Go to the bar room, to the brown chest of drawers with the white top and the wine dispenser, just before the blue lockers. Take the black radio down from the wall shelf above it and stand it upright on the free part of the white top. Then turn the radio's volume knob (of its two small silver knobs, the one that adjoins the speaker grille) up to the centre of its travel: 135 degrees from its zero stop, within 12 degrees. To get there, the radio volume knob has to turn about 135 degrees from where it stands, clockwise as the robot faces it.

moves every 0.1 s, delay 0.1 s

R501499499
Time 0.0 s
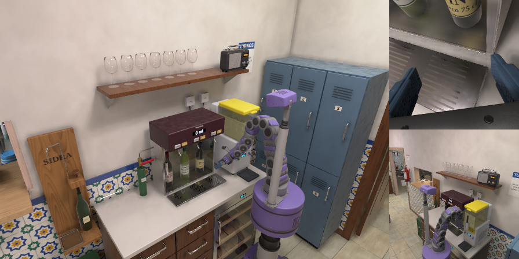C525 R546780680432571518538513592094e608678661

B495500500
B482501499
B469503499
R503496497 B463503499
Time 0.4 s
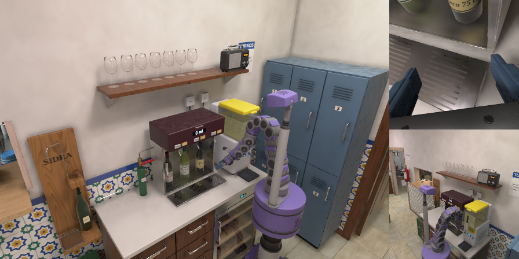C525 R549780677432571518538514592094e610678659

B468503499
B483502499
hold
hold
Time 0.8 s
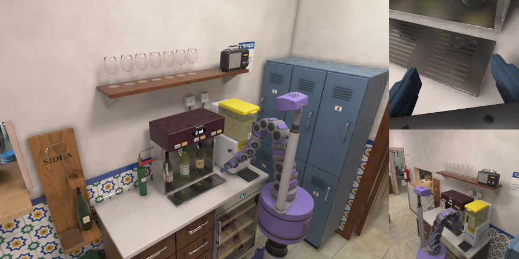C525 R556779667432571518538513592094e618678649

hold
hold
hold
hold
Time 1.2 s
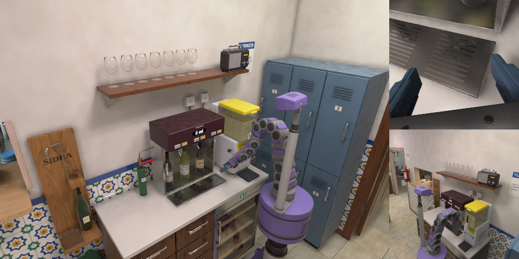C525 R556780668432571518538513591094e618678649

hold
R498495494502495499494
R494490487505489499487
R492486482508483498500
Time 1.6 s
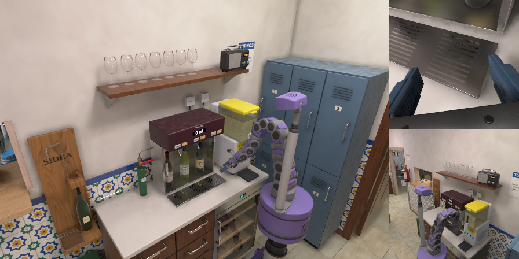C525 R555778666432571516533511594085e618678649

R491485479510480497494
R490484478513477496500
R489482477516475495494
R490483479518475494500
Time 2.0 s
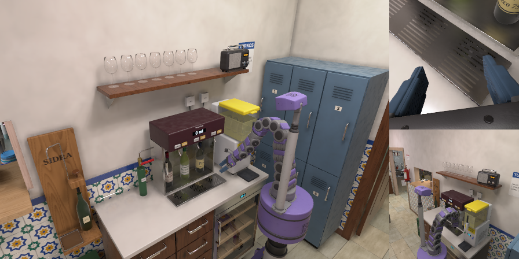C525 R550772658431572507503493600071e619673645

R489484480519475494493e498488488
R488486480520476493500e493489484
R487487480521478493494e487488477
R486486478522479493500e482486469
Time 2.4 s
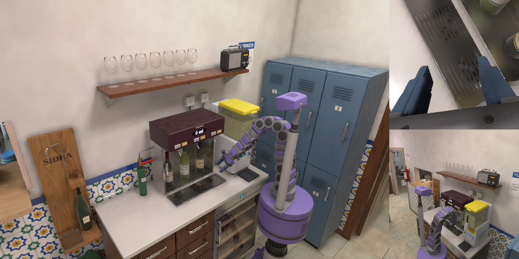C525 R545766649437578504466467588058e618667639

R485484477522479494494
R486481477523480494500
R487478477523480495493
R489473480524480497500
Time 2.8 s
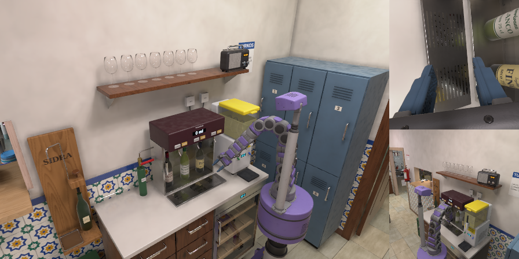C525 R539759640442580513438446558046e610661622

R492469486524481498494
R497464493524481499500
R502461497525481499494
R508458505525481499500
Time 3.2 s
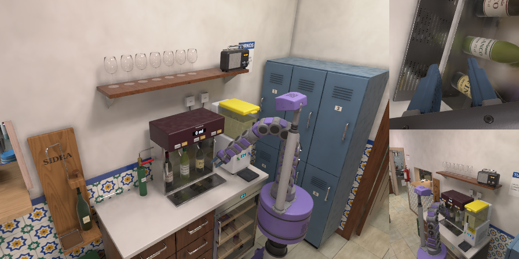C525 R535746634438575523426435515033e609655602

R512457510525481498493
R517457514525481498500
R520456516525482498497
R523456516525482497500
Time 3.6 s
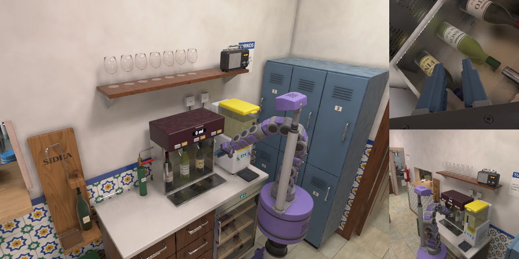C525 R540728639432566531427439469021e622649594

R524457514525482496500
R524458512525482496500
R523459510525482495500
R522459508525482495500
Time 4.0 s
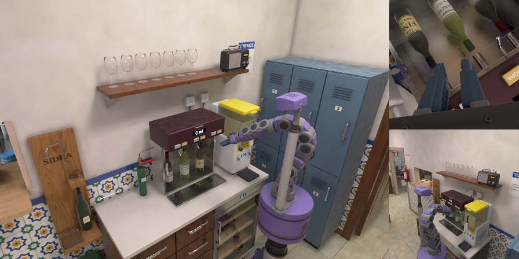C525 R550709645426557535438462431021e638644593

R521459507525482495500
R519458505526482495500
R517458505526483494500
R516457508526484492500e518492494
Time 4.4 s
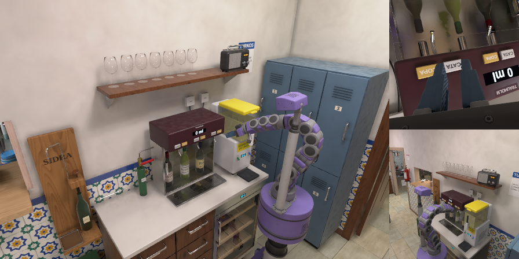C525 R558692647420550535459498409021e653642592

R516457510525485491500e514491496
R514454515526486490500e510489500
R514454519526487489500e505488504
R512454525525489487500e499486506
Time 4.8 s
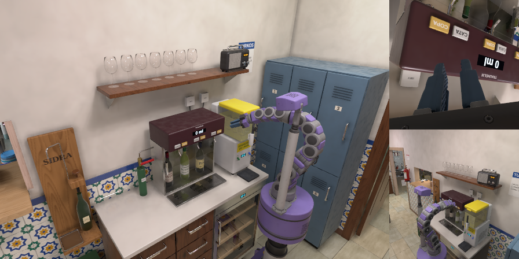C525 R564673652420548536482538409021e659638590

R511455529524492486500
R508455531524494485500
R506455531524495485500
R505455531523496484500
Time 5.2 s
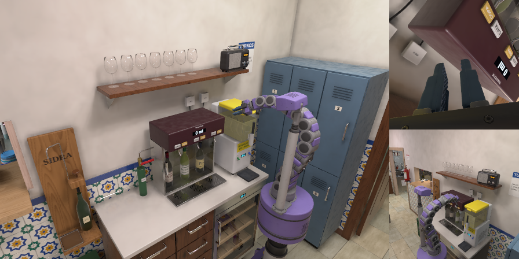C525 R569654665426551544505569428021e657631593

R502456530522498483500
R500459525521499484500
R498467518518499487500
R498475511513499491500
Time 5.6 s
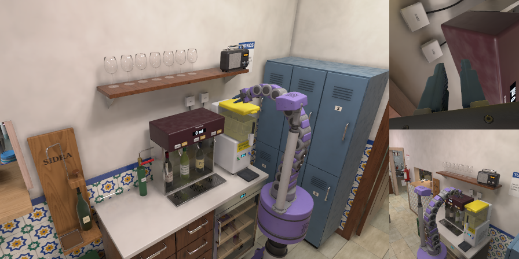C525 R570636677437552558527584453021e647626597

R498483508509499494500
R498491503505500497500
R500496500
hold
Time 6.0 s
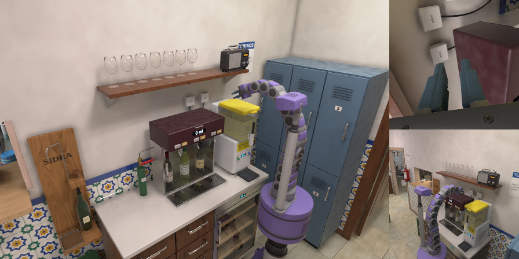C525 R569631680441551563534586463021e641624599

hold
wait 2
R502498499
R503497499
hold
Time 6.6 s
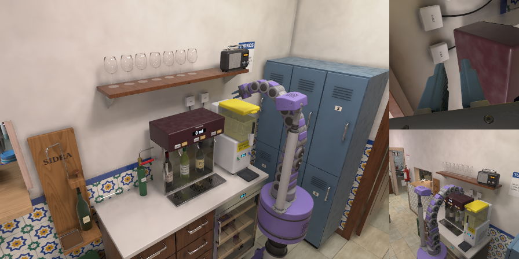C525 R569631679441550563534586463021e641624599

hold
R502499499
hold
R502498499
R502494499e499496500
R502489500e499490500
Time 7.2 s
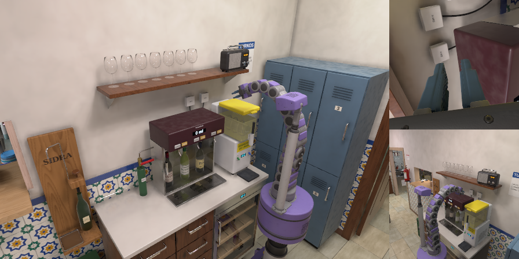C525 R569630679441550563534586463021e641624599

R502484500e500484500
R502479499e500480500
R502474499e499478501
R502473499e499478502
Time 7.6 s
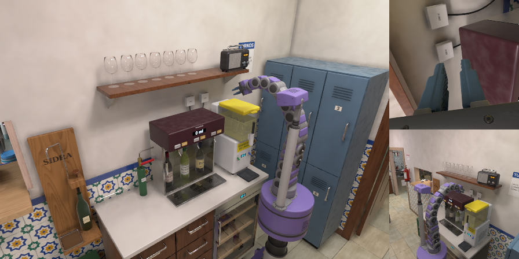C525 R569623679441550563534586463021e641618599

R502477500e499479501
R502479500e500480500
R502478500e500479501
R502477499e500479501
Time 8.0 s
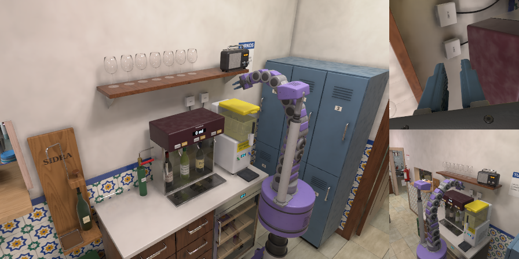C525 R569613679441550563534586463021e641609599

R502479500e500480500
R502479500e500480500
R502479500e500480500
R502479499e500480500
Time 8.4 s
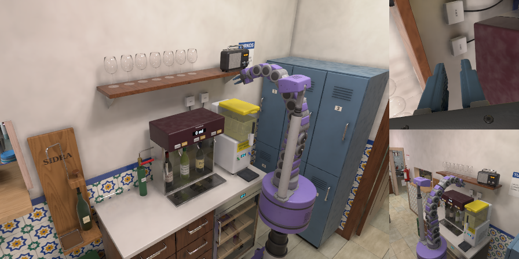C525 R569604679441550563534586463021e641600599

R502479499e500480499
R502479499e500480500
R502479499e500480500
R502478499e500480500
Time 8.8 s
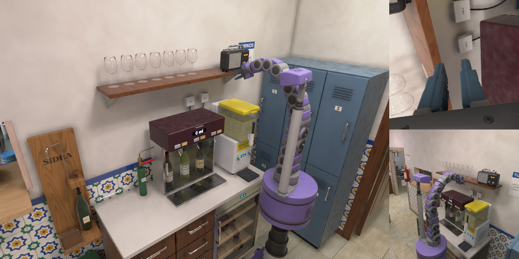C525 R569595679441550563534586463021e641592599

R502479500e500480500
R502480500e500480500
R502479500e500480500
R502479499e500480499
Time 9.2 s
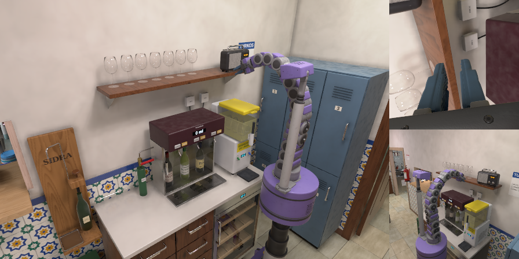C525 R569587679441550563534586463021e641583599

R502483499e501480498
R502489499e502485498
R503494499e501493499
hold
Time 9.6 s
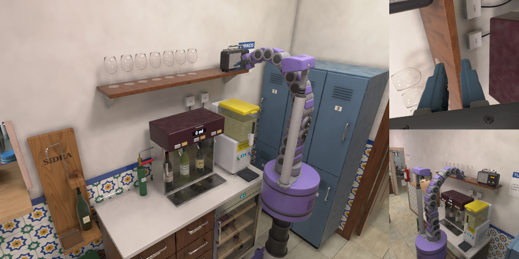C525 R569581679441550563534586463021e641575598

hold
hold
hold
R502498499
B500493498
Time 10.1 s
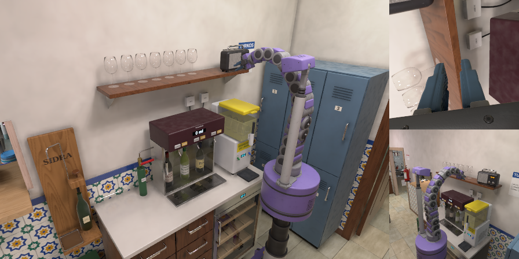C525 R569581679441550563534586463021e641575598

B499480496
B498466493
B497453490
B496444488
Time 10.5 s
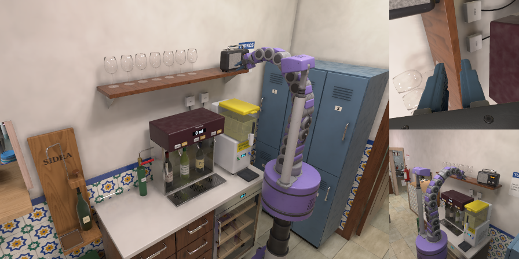C525 R573581683442550564534586463021e648575604

B496440487
B496441487
B497446488
B497456489
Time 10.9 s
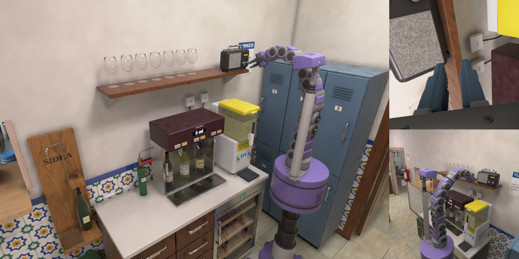C525 R602581705444550566531587461021e670575621

B498468492
B499481495
hold
hold
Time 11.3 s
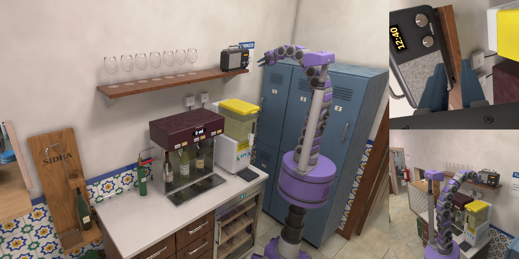C525 R618581716445550567530587460021e679575627

hold
hold
hold
hold
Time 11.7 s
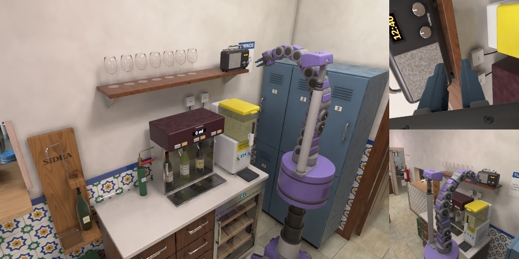C525 R613581713446550567531587461021e679575627

hold
hold
hold
hold
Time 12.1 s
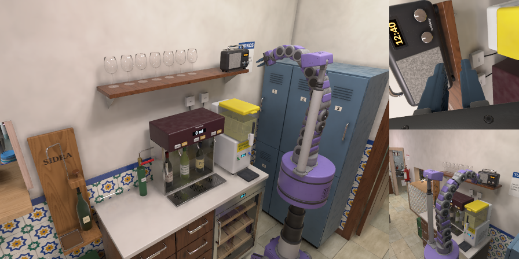C525 R615581715446550567531586460021e681575628

R497493502502500502500 B500500500
R492486505505499504500
R487479509508499506500
R484474512510499508500
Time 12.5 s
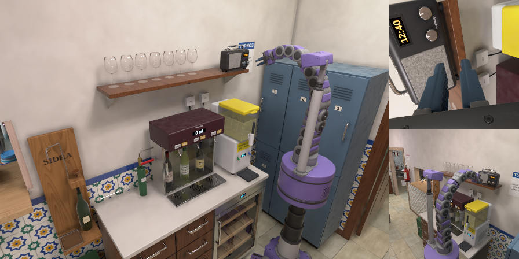C525 R613579716444547568529588463021e680575629

R481470514511499509500
R478466516513499511500
R476466518514498511500
R476467519514498511500
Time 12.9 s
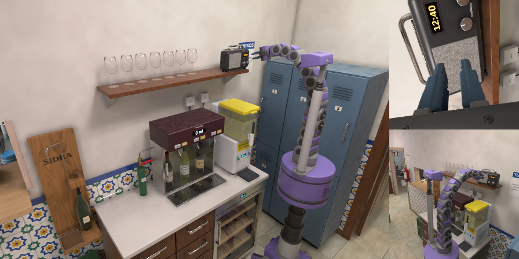C525 R605566722438528573518596478021e676576633

R475470522512499510500
R473477525509499508500
R474486525507499505500
R479492522
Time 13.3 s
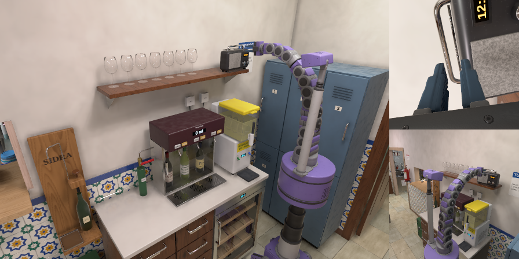C525 R593554732435509575506600494021e667578644

R487496515502500502500
R493497509502500502500
R497500504
hold
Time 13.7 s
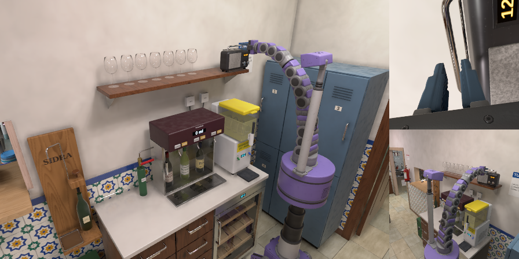C525 R586553739434504575503600497021e661580652

hold
hold
hold
hold
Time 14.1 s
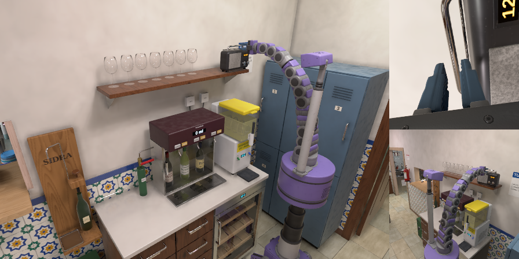C525 R585553740434503575503600498021e660580652

hold
R503498500
hold
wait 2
R498499505
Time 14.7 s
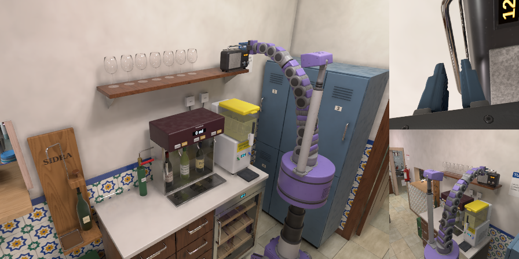C525 R585553740434503575503600498021e660580652

R493499510500500501500
R489500515
R488499515
R489500515
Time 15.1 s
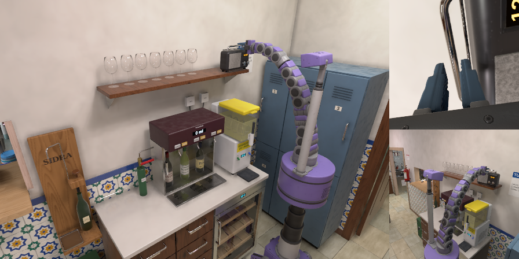C525 R581553745434503575502600498021e656582657

R490498513
R492499511
R496499507
R500499503
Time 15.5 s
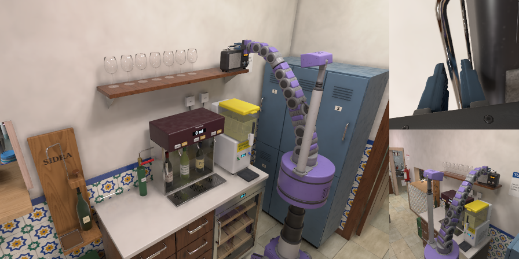C525 R576553750434503575502600497021e650587666

hold
hold
R502499499500500500479
hold
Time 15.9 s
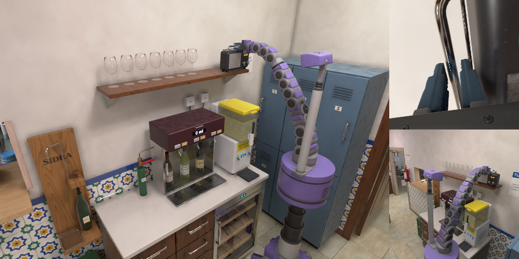C525 R576553751434503575502600498021e649588667

hold
hold
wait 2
R505495496
R508490492
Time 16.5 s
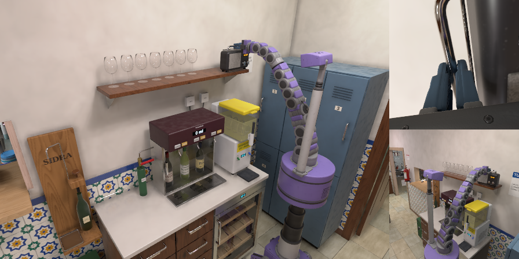C525 R576553751434503575502600497012e649588668

R513487486
R519484479
R525486471
R529487466
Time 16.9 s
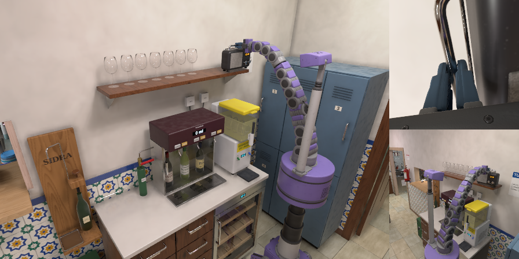C525 R579551747434504575502600497012e653584662

R532492463500501500500
R532494463500502500500
R528497467500503500500
R524497472
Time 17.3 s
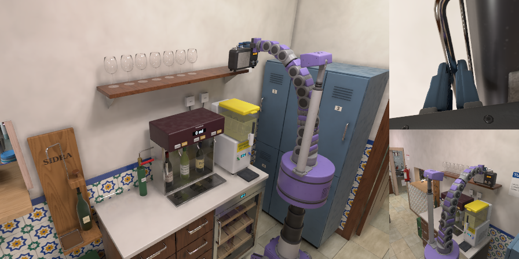C525 R591549732435503576502600497012e666577644

R518498481500501500500
R514496487501501500500
R508497494
hold
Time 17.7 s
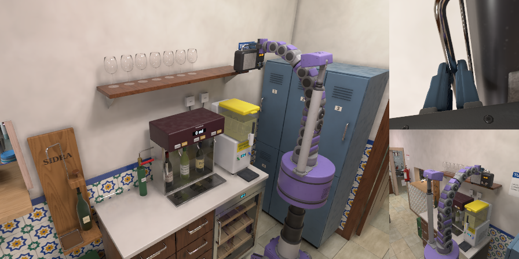C525 R599549722437504578503600497012e672576633

hold
hold
hold
hold
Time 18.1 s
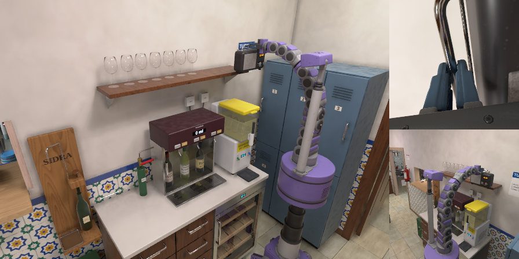C525 R599549722437504578503600497012e672576632

R504495498
R504495498
hold
R504496498
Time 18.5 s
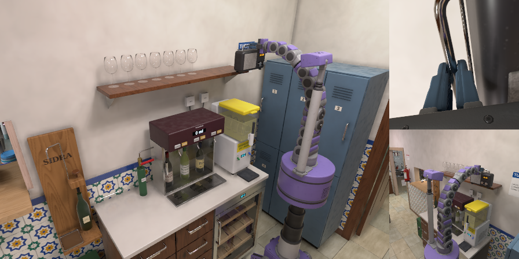C525 R599549722437504578503600497012e672576632

hold
hold
B500501500
B499505500
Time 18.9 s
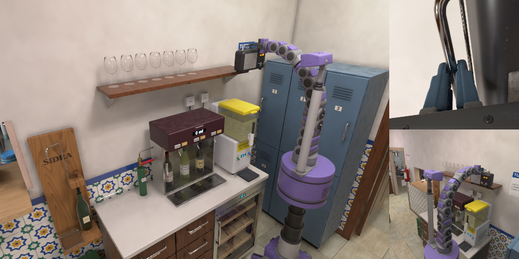C525 R600549722437504578503600497012e673576632

B497511500
B495518500
B493525500
B492531500
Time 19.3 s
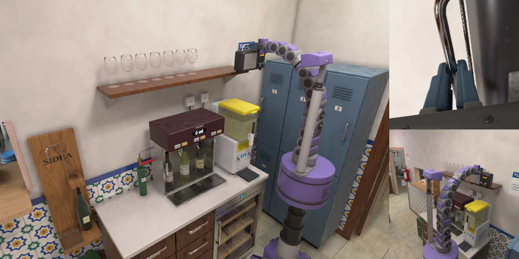C525 R598549719437504578503600497012e670576628

B490537500
B489542500
B488547500
B486552500
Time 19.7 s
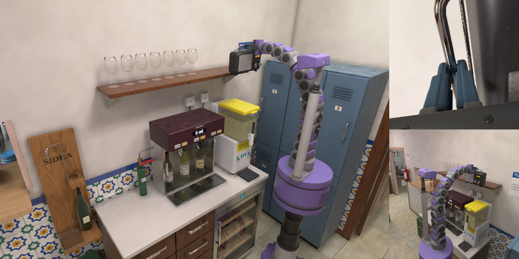C525 R586549704437504578503600497012e659576615

B485556500
B484560500
B483564500
B482568499
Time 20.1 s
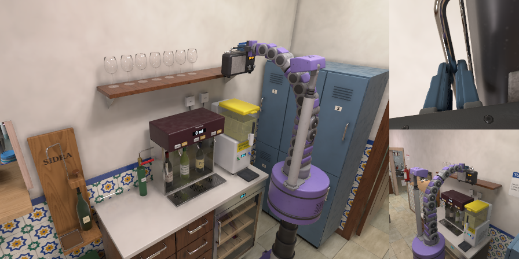C525 R571549684437504578503600497012e645576596

B482569499
B482570500
B481571500
B481571500
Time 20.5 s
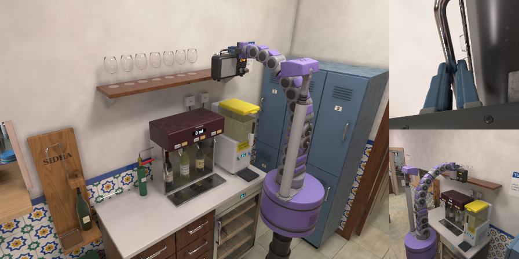C525 R552548659437504578503600497012e626576572

B481570500
B482569500
B482567500
R503497500501500501500 B483566500
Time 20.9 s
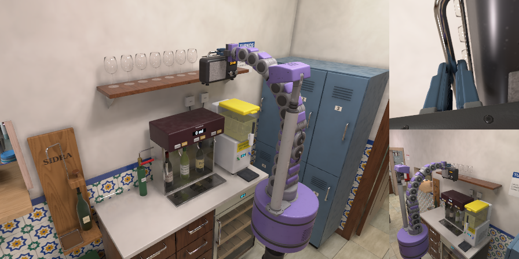C525 R532548634437504578503600497012e608576547

B484562500
B484560500
B485555500
B487550500
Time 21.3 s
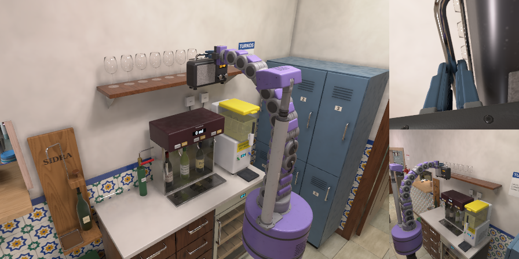C525 R515549611437504578502600497012e590576524

B488545500
B489541500
B491534500
B493528500
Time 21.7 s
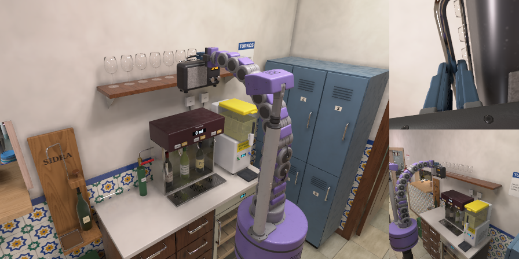C525 R503549596437504578502600497012e578576509

B494522500
B496516500
B498509500
hold
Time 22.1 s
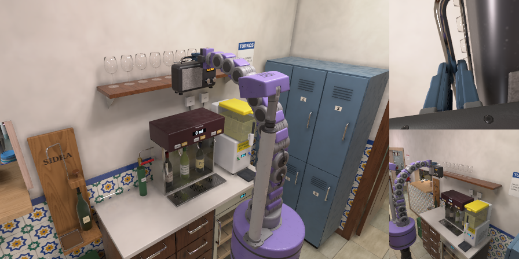C525 R498549589437504578502600497012e572576501

hold
hold
R503496498501500500500
hold
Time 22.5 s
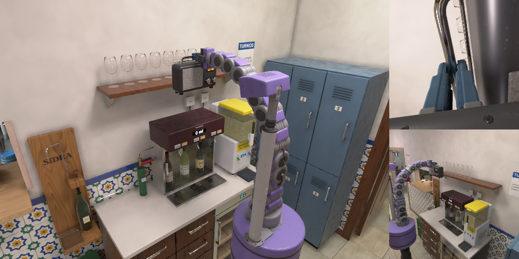C525 R499549590437504578502600497012e572576500

hold
hold
hold
hold
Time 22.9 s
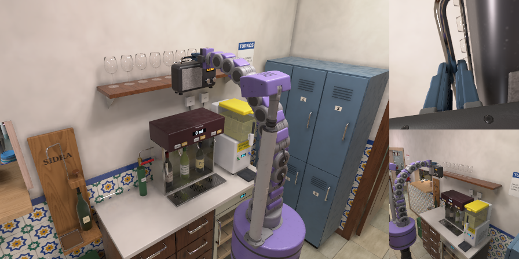C525 R498549589437504578503600497012e571576499

hold
hold
Re502500504
hold
Re505500506
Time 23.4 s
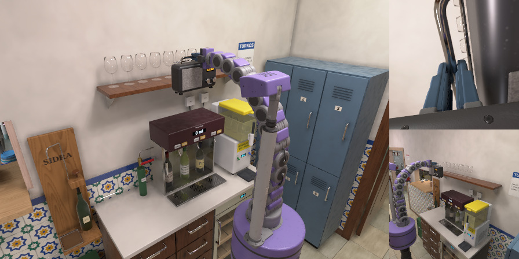C525 R498549589437504578503600497012e571576500

hold
Re506500507
R504496499
Re505501508
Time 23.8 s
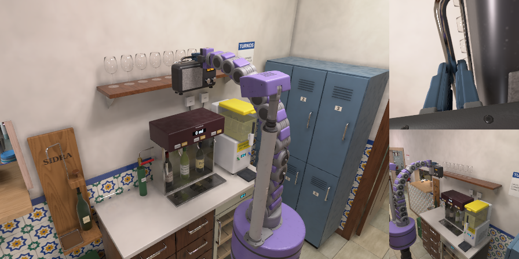C525 R498549589437504578503600498012e574576501

hold
R503496499e504501508
Re505501509
hold
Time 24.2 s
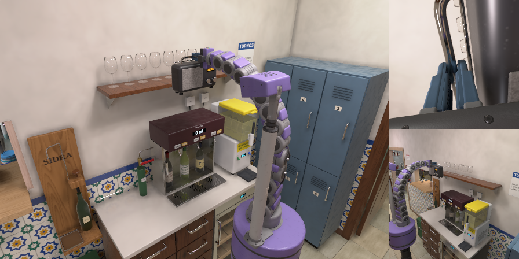C525 R498549589437504578503600498012e576576504

Re503501508
hold
Re504502510
R503497500
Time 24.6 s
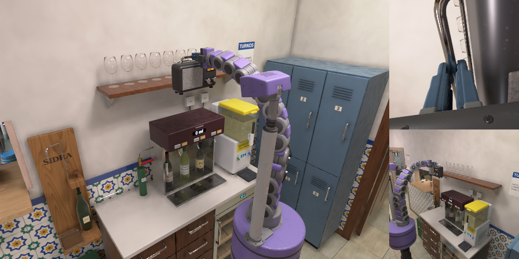C525 R498549589437504578503600498012e578576506

R502497499500500501500e502503510
R503497499e502504510
Re502504510
R502496499
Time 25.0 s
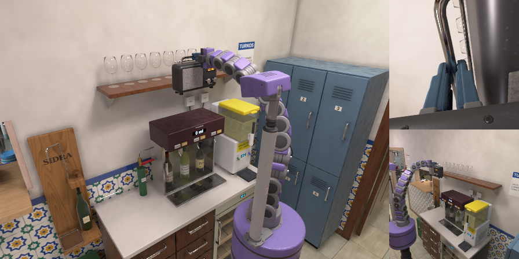C525 R498549589438504578503600497012e580577510

Re501503509
R503497499
Re502504511
R503497499
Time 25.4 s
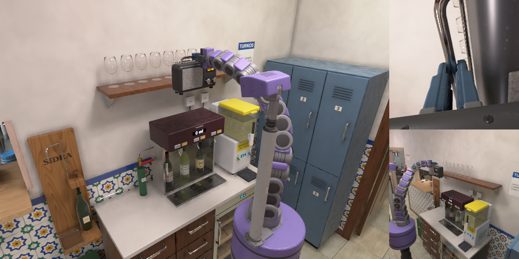C525 R498549589438504578503600497012e581578513

R499503497
R496510495
R493519492
R491525491
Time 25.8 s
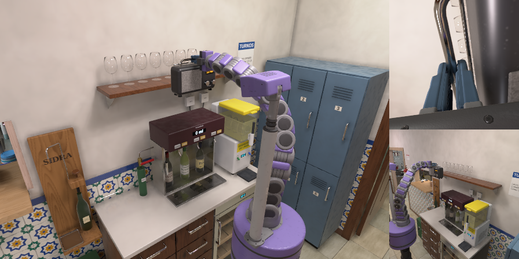C525 R496553588437503578502600498012e582580515

R487534490e500507493
R485540489
R483544488
R483545487
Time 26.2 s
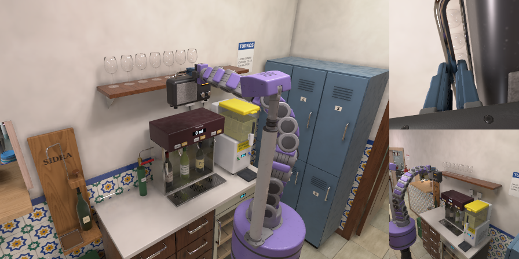C525 R490569585437503578502600498012e582582510

R482546486e476506471
R482548488e470509472
R483548489e470512479
R483547490e476514491
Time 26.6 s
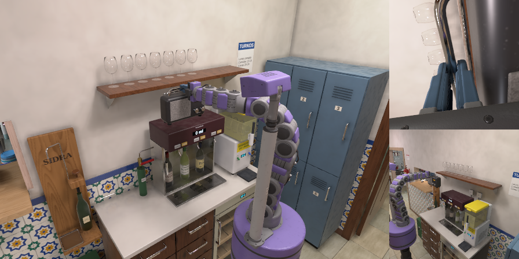C525 R481591579437504578502600497012e573585497

R484548490e482514506
R483546490e485515516
R483546489e483516520
R483546488e479518519
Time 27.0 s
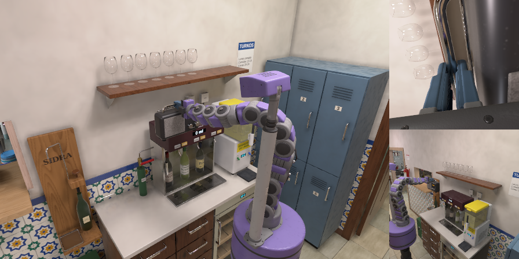C525 R473613575438503578503600498012e565591498

R483545488e476519517
R483545488e472520515
R482546488e468522514
R482546489e465524513
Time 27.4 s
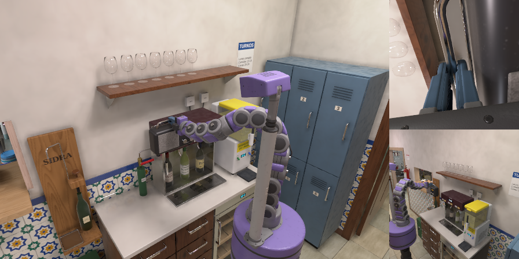C525 R465635570438503578503600498012e555600505

R482547489e465526511
R483547488500500500500e463528509
R483547488
R483546488e458530498
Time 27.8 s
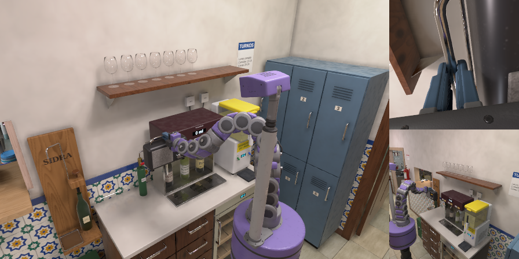C525 R456657565438504578503600498012e540611509

R483547488e455531490
R483546488e454532485
R483546487e455534482
R483547488
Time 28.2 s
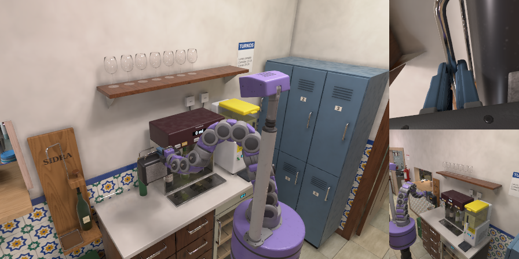C525 R447679560438503578502600498012e522624506

R483545488
R484546489500501500500
R484548488
R484547487500500500500
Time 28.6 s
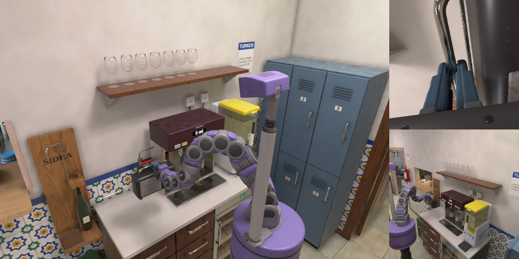C525 R439700556438503579502600497012e505641502

R484546488
R485547489e472546489
R486549489
R487548490
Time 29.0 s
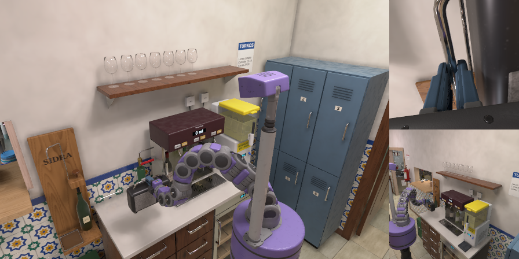C525 R430722551438503579502600497012e492661497

R490548491
R493549492
R496547493
R498541496
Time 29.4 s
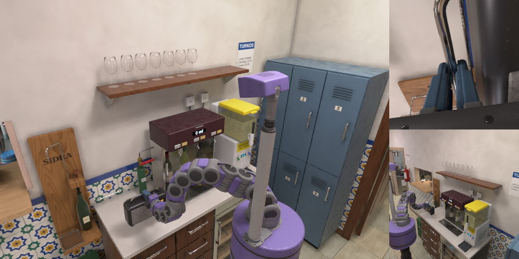C525 R425744548438503579502600497012e483683491

R500535497
R501528498
R502518499
R504512500
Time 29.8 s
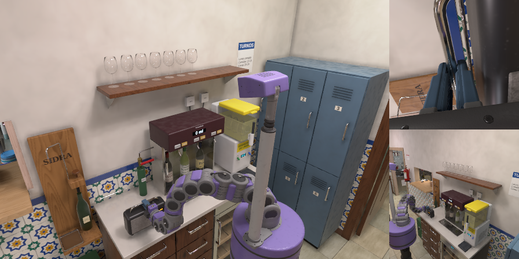C525 R424760547438503579502600497012e479700487

R503502500
R502497500
hold
hold
hold
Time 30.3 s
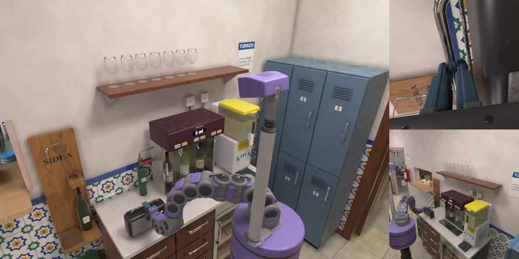C525 R424763547438504579503600497012e479704486

hold
R501495501
R500495502
hold
R502496500
hold
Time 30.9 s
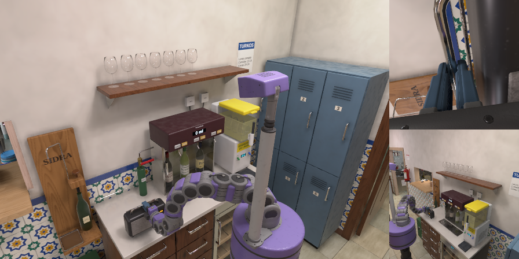C525 R423763547438504579503600497012e479704487

hold
R502497500
R502500500
R502501499
R502502499
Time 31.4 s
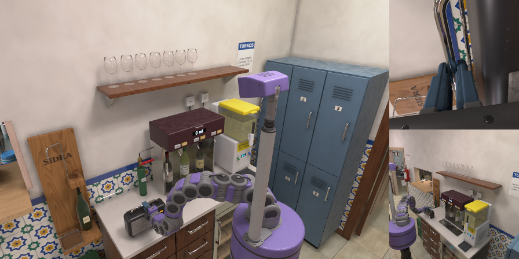C525 R423764547439504579502600497012e479705486

R503502499
R503502500
R502496500
hold
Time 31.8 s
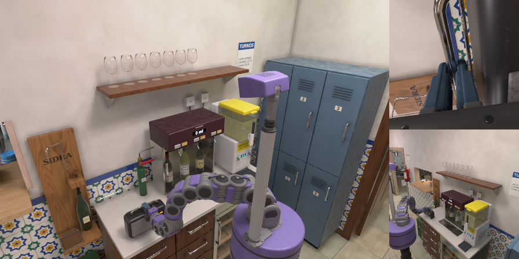C525 R423765547438503579502600498012e478707486

hold
hold
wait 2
R503496499501500500510
R503497499500500500509
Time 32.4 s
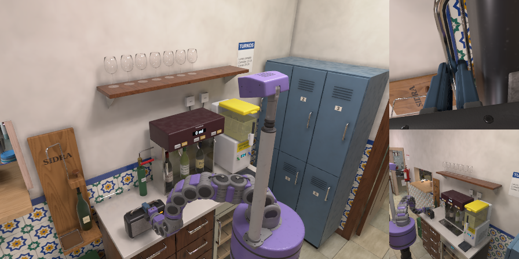C525 R423765547439504579502600497012e478706486

hold
hold
hold
hold
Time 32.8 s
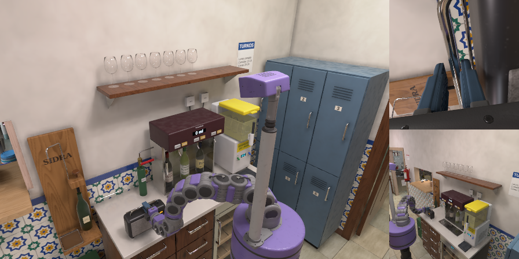C525 R424765547439504579502600497021e478706486

hold
hold
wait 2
R501499500
hold
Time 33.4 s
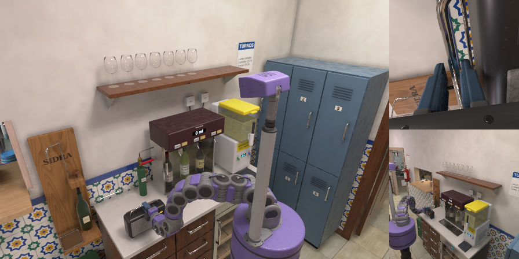C525 R424765547439504579503600497021e478706486

hold
hold
R507498493
R513498485
R517497479
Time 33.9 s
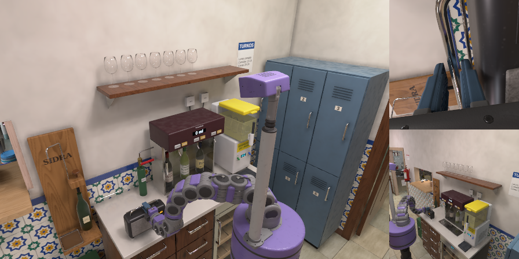C525 R424765546439504579503600497021e479706485

R520497476501500499500
R522498473505500494500
R522497472510500488500
R523498471516500480500
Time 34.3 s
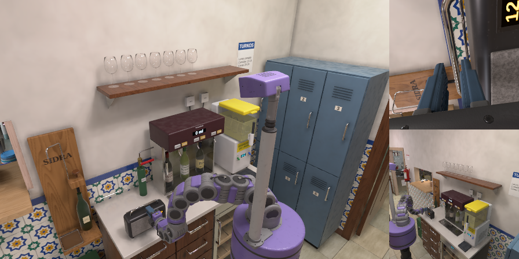C525 R432765536438504578507600500021e481705476

R524500473520500474505
R521506481522499472500
R516512490524499471506
R511518498524500471500
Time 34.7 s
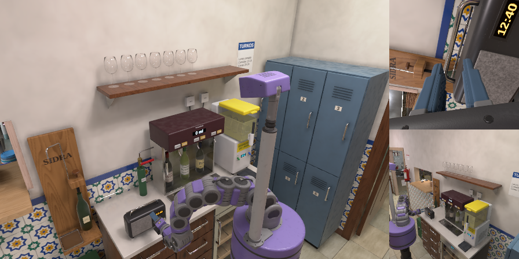C525 R441766526438504579540588526026e485706463

R509520502523500471503
R510521505523500471500
R510520505523499471503
R510521505523499471500
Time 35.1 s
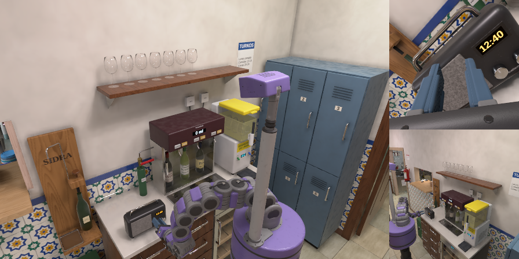C525 R445775526440503580570549551031e486716461

R509522504523499471503
R508521504523499471500
R509521504523499471500
R510521505522499471500
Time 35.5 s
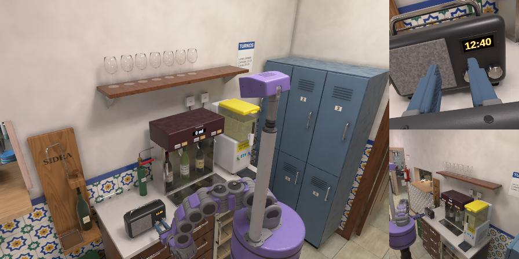C525 R448785528440501580580495560037e487727462

R509519505522499472504
R508517504520499475500e506522500
R506515502517499479500
R505509500512500485500
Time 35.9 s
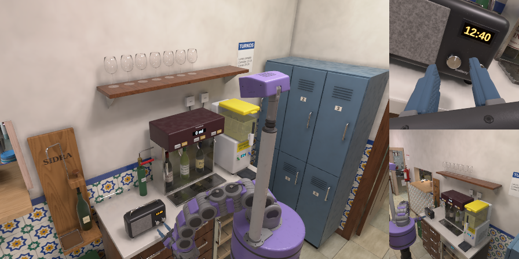C525 R451794531439500579566446552041e489737464

R504506501507500490500
R503503501504500495500
hold
hold
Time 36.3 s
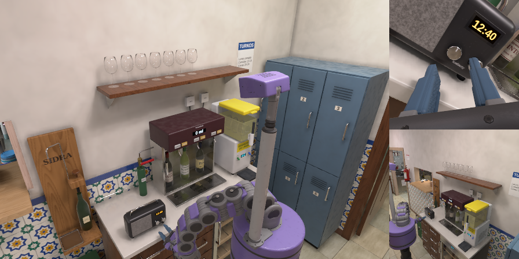C525 R452797531439500579556430543041e491742464

hold
R496497507
R491496514
R487497520500501499500
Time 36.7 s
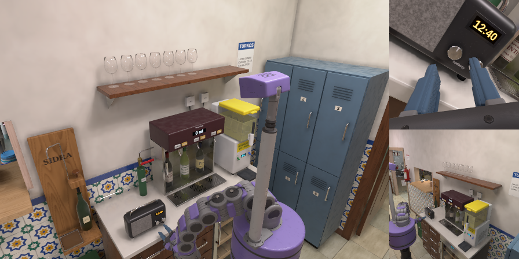C525 R452797532439500579556429543041e490741465

R486497521
R486496519
R488497517
R491498513
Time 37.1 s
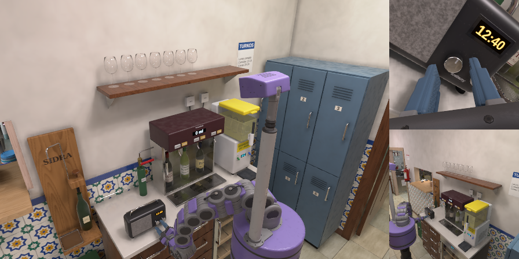C525 R445797541440500580556429542041e487740474

R495498509
R498498504
R501498501
hold
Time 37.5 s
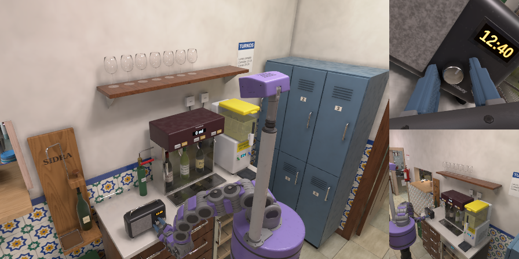C525 R442797545440500580556429542041e486740479

R502498500500500500460
hold
hold
hold
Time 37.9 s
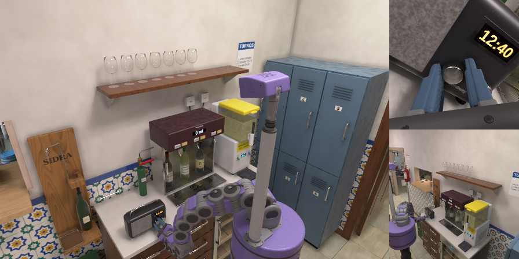C525 R442797545439501580556429543028e486740479

R502497500
hold
R502497500499500502500
R502497500494500508500
R502498500489500515500
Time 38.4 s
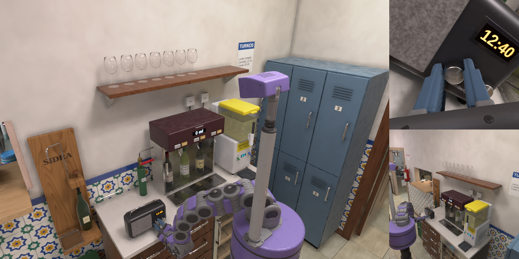C525 R442797545440501580557431544027e486740479

R502498500484500523500
R502498500479500529500
R502498500474500534500e500500498
R502498500471500538500
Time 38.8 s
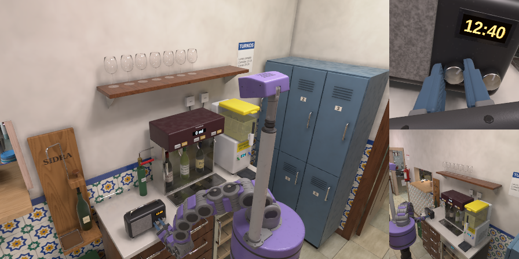C525 R442797545440500580576470558027e486740479

R501498499470500539500
R501498500469500541500
R501498500469500541500
R501498500469500541500
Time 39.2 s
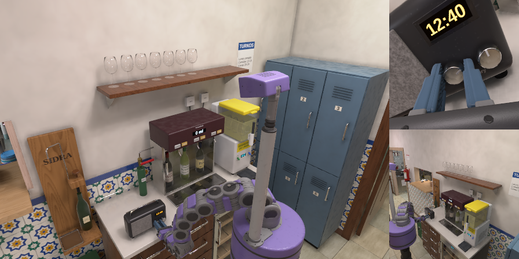C525 R442797545440500580572542555027e486740480

R501497500469500541500
R501497500471500539500e499500500
R501498500474500534500
R501498500478500530500
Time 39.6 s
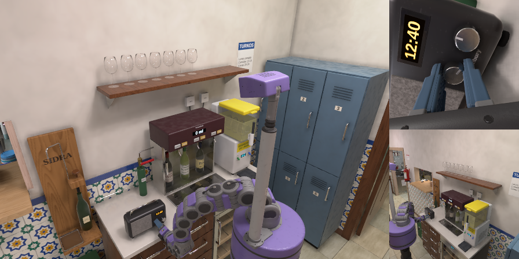C525 R442797545440501580532592523027e485739481

R501498500483500523500
R501498500487500517500
R501498500493500509500
R501498500498500503500
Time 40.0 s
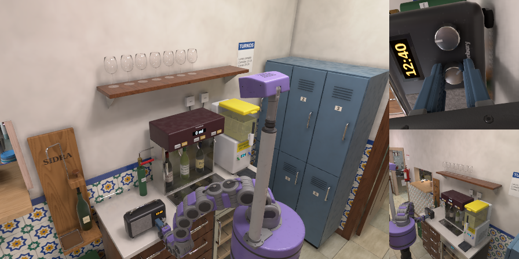C525 R442797545440500580501600500027e485739482

hold
hold
R501497500500500500510
R501498500500500500508
R501498500
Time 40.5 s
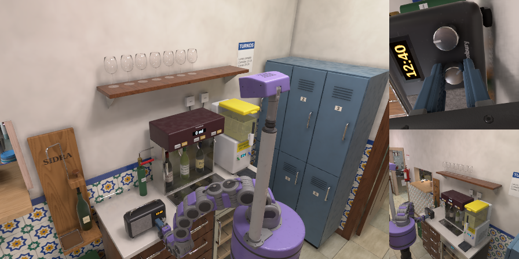C525 R442797545440500580500600500029e485739482

hold
R504498497
R507498492
R513498485500500500507
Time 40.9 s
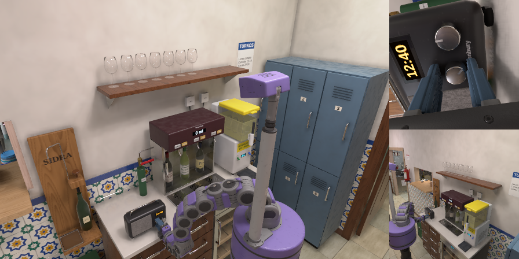C525 R442797544440501580501600500035e485739481

R518498477
R522498471500500501520
R524498468500500501500
R522498471
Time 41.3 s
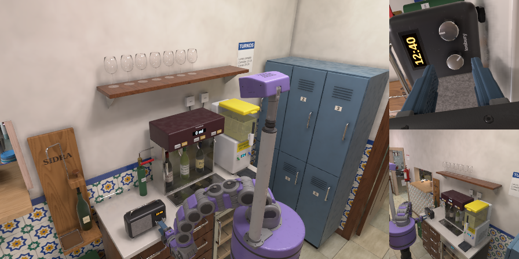C525 R449797536440501580501600499051e488739472

R517498479
R510498487
R505498494
hold
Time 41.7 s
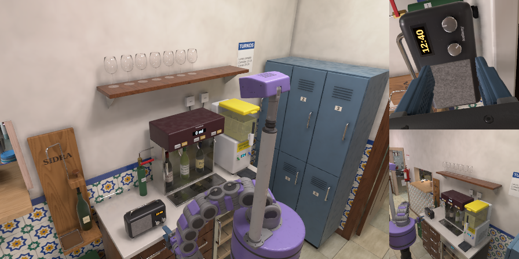C525 R456797526439501580501600500056e492740461

hold
hold
hold
hold
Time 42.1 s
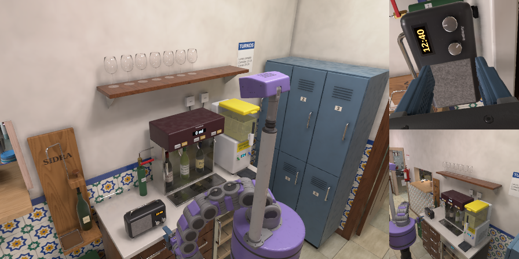C525 R456796526440501580500600500056e492740460

hold
hold
hold
hold
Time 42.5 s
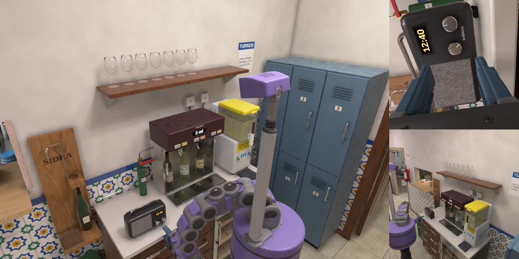C525 R456796526440501580500600500056e492740460

done
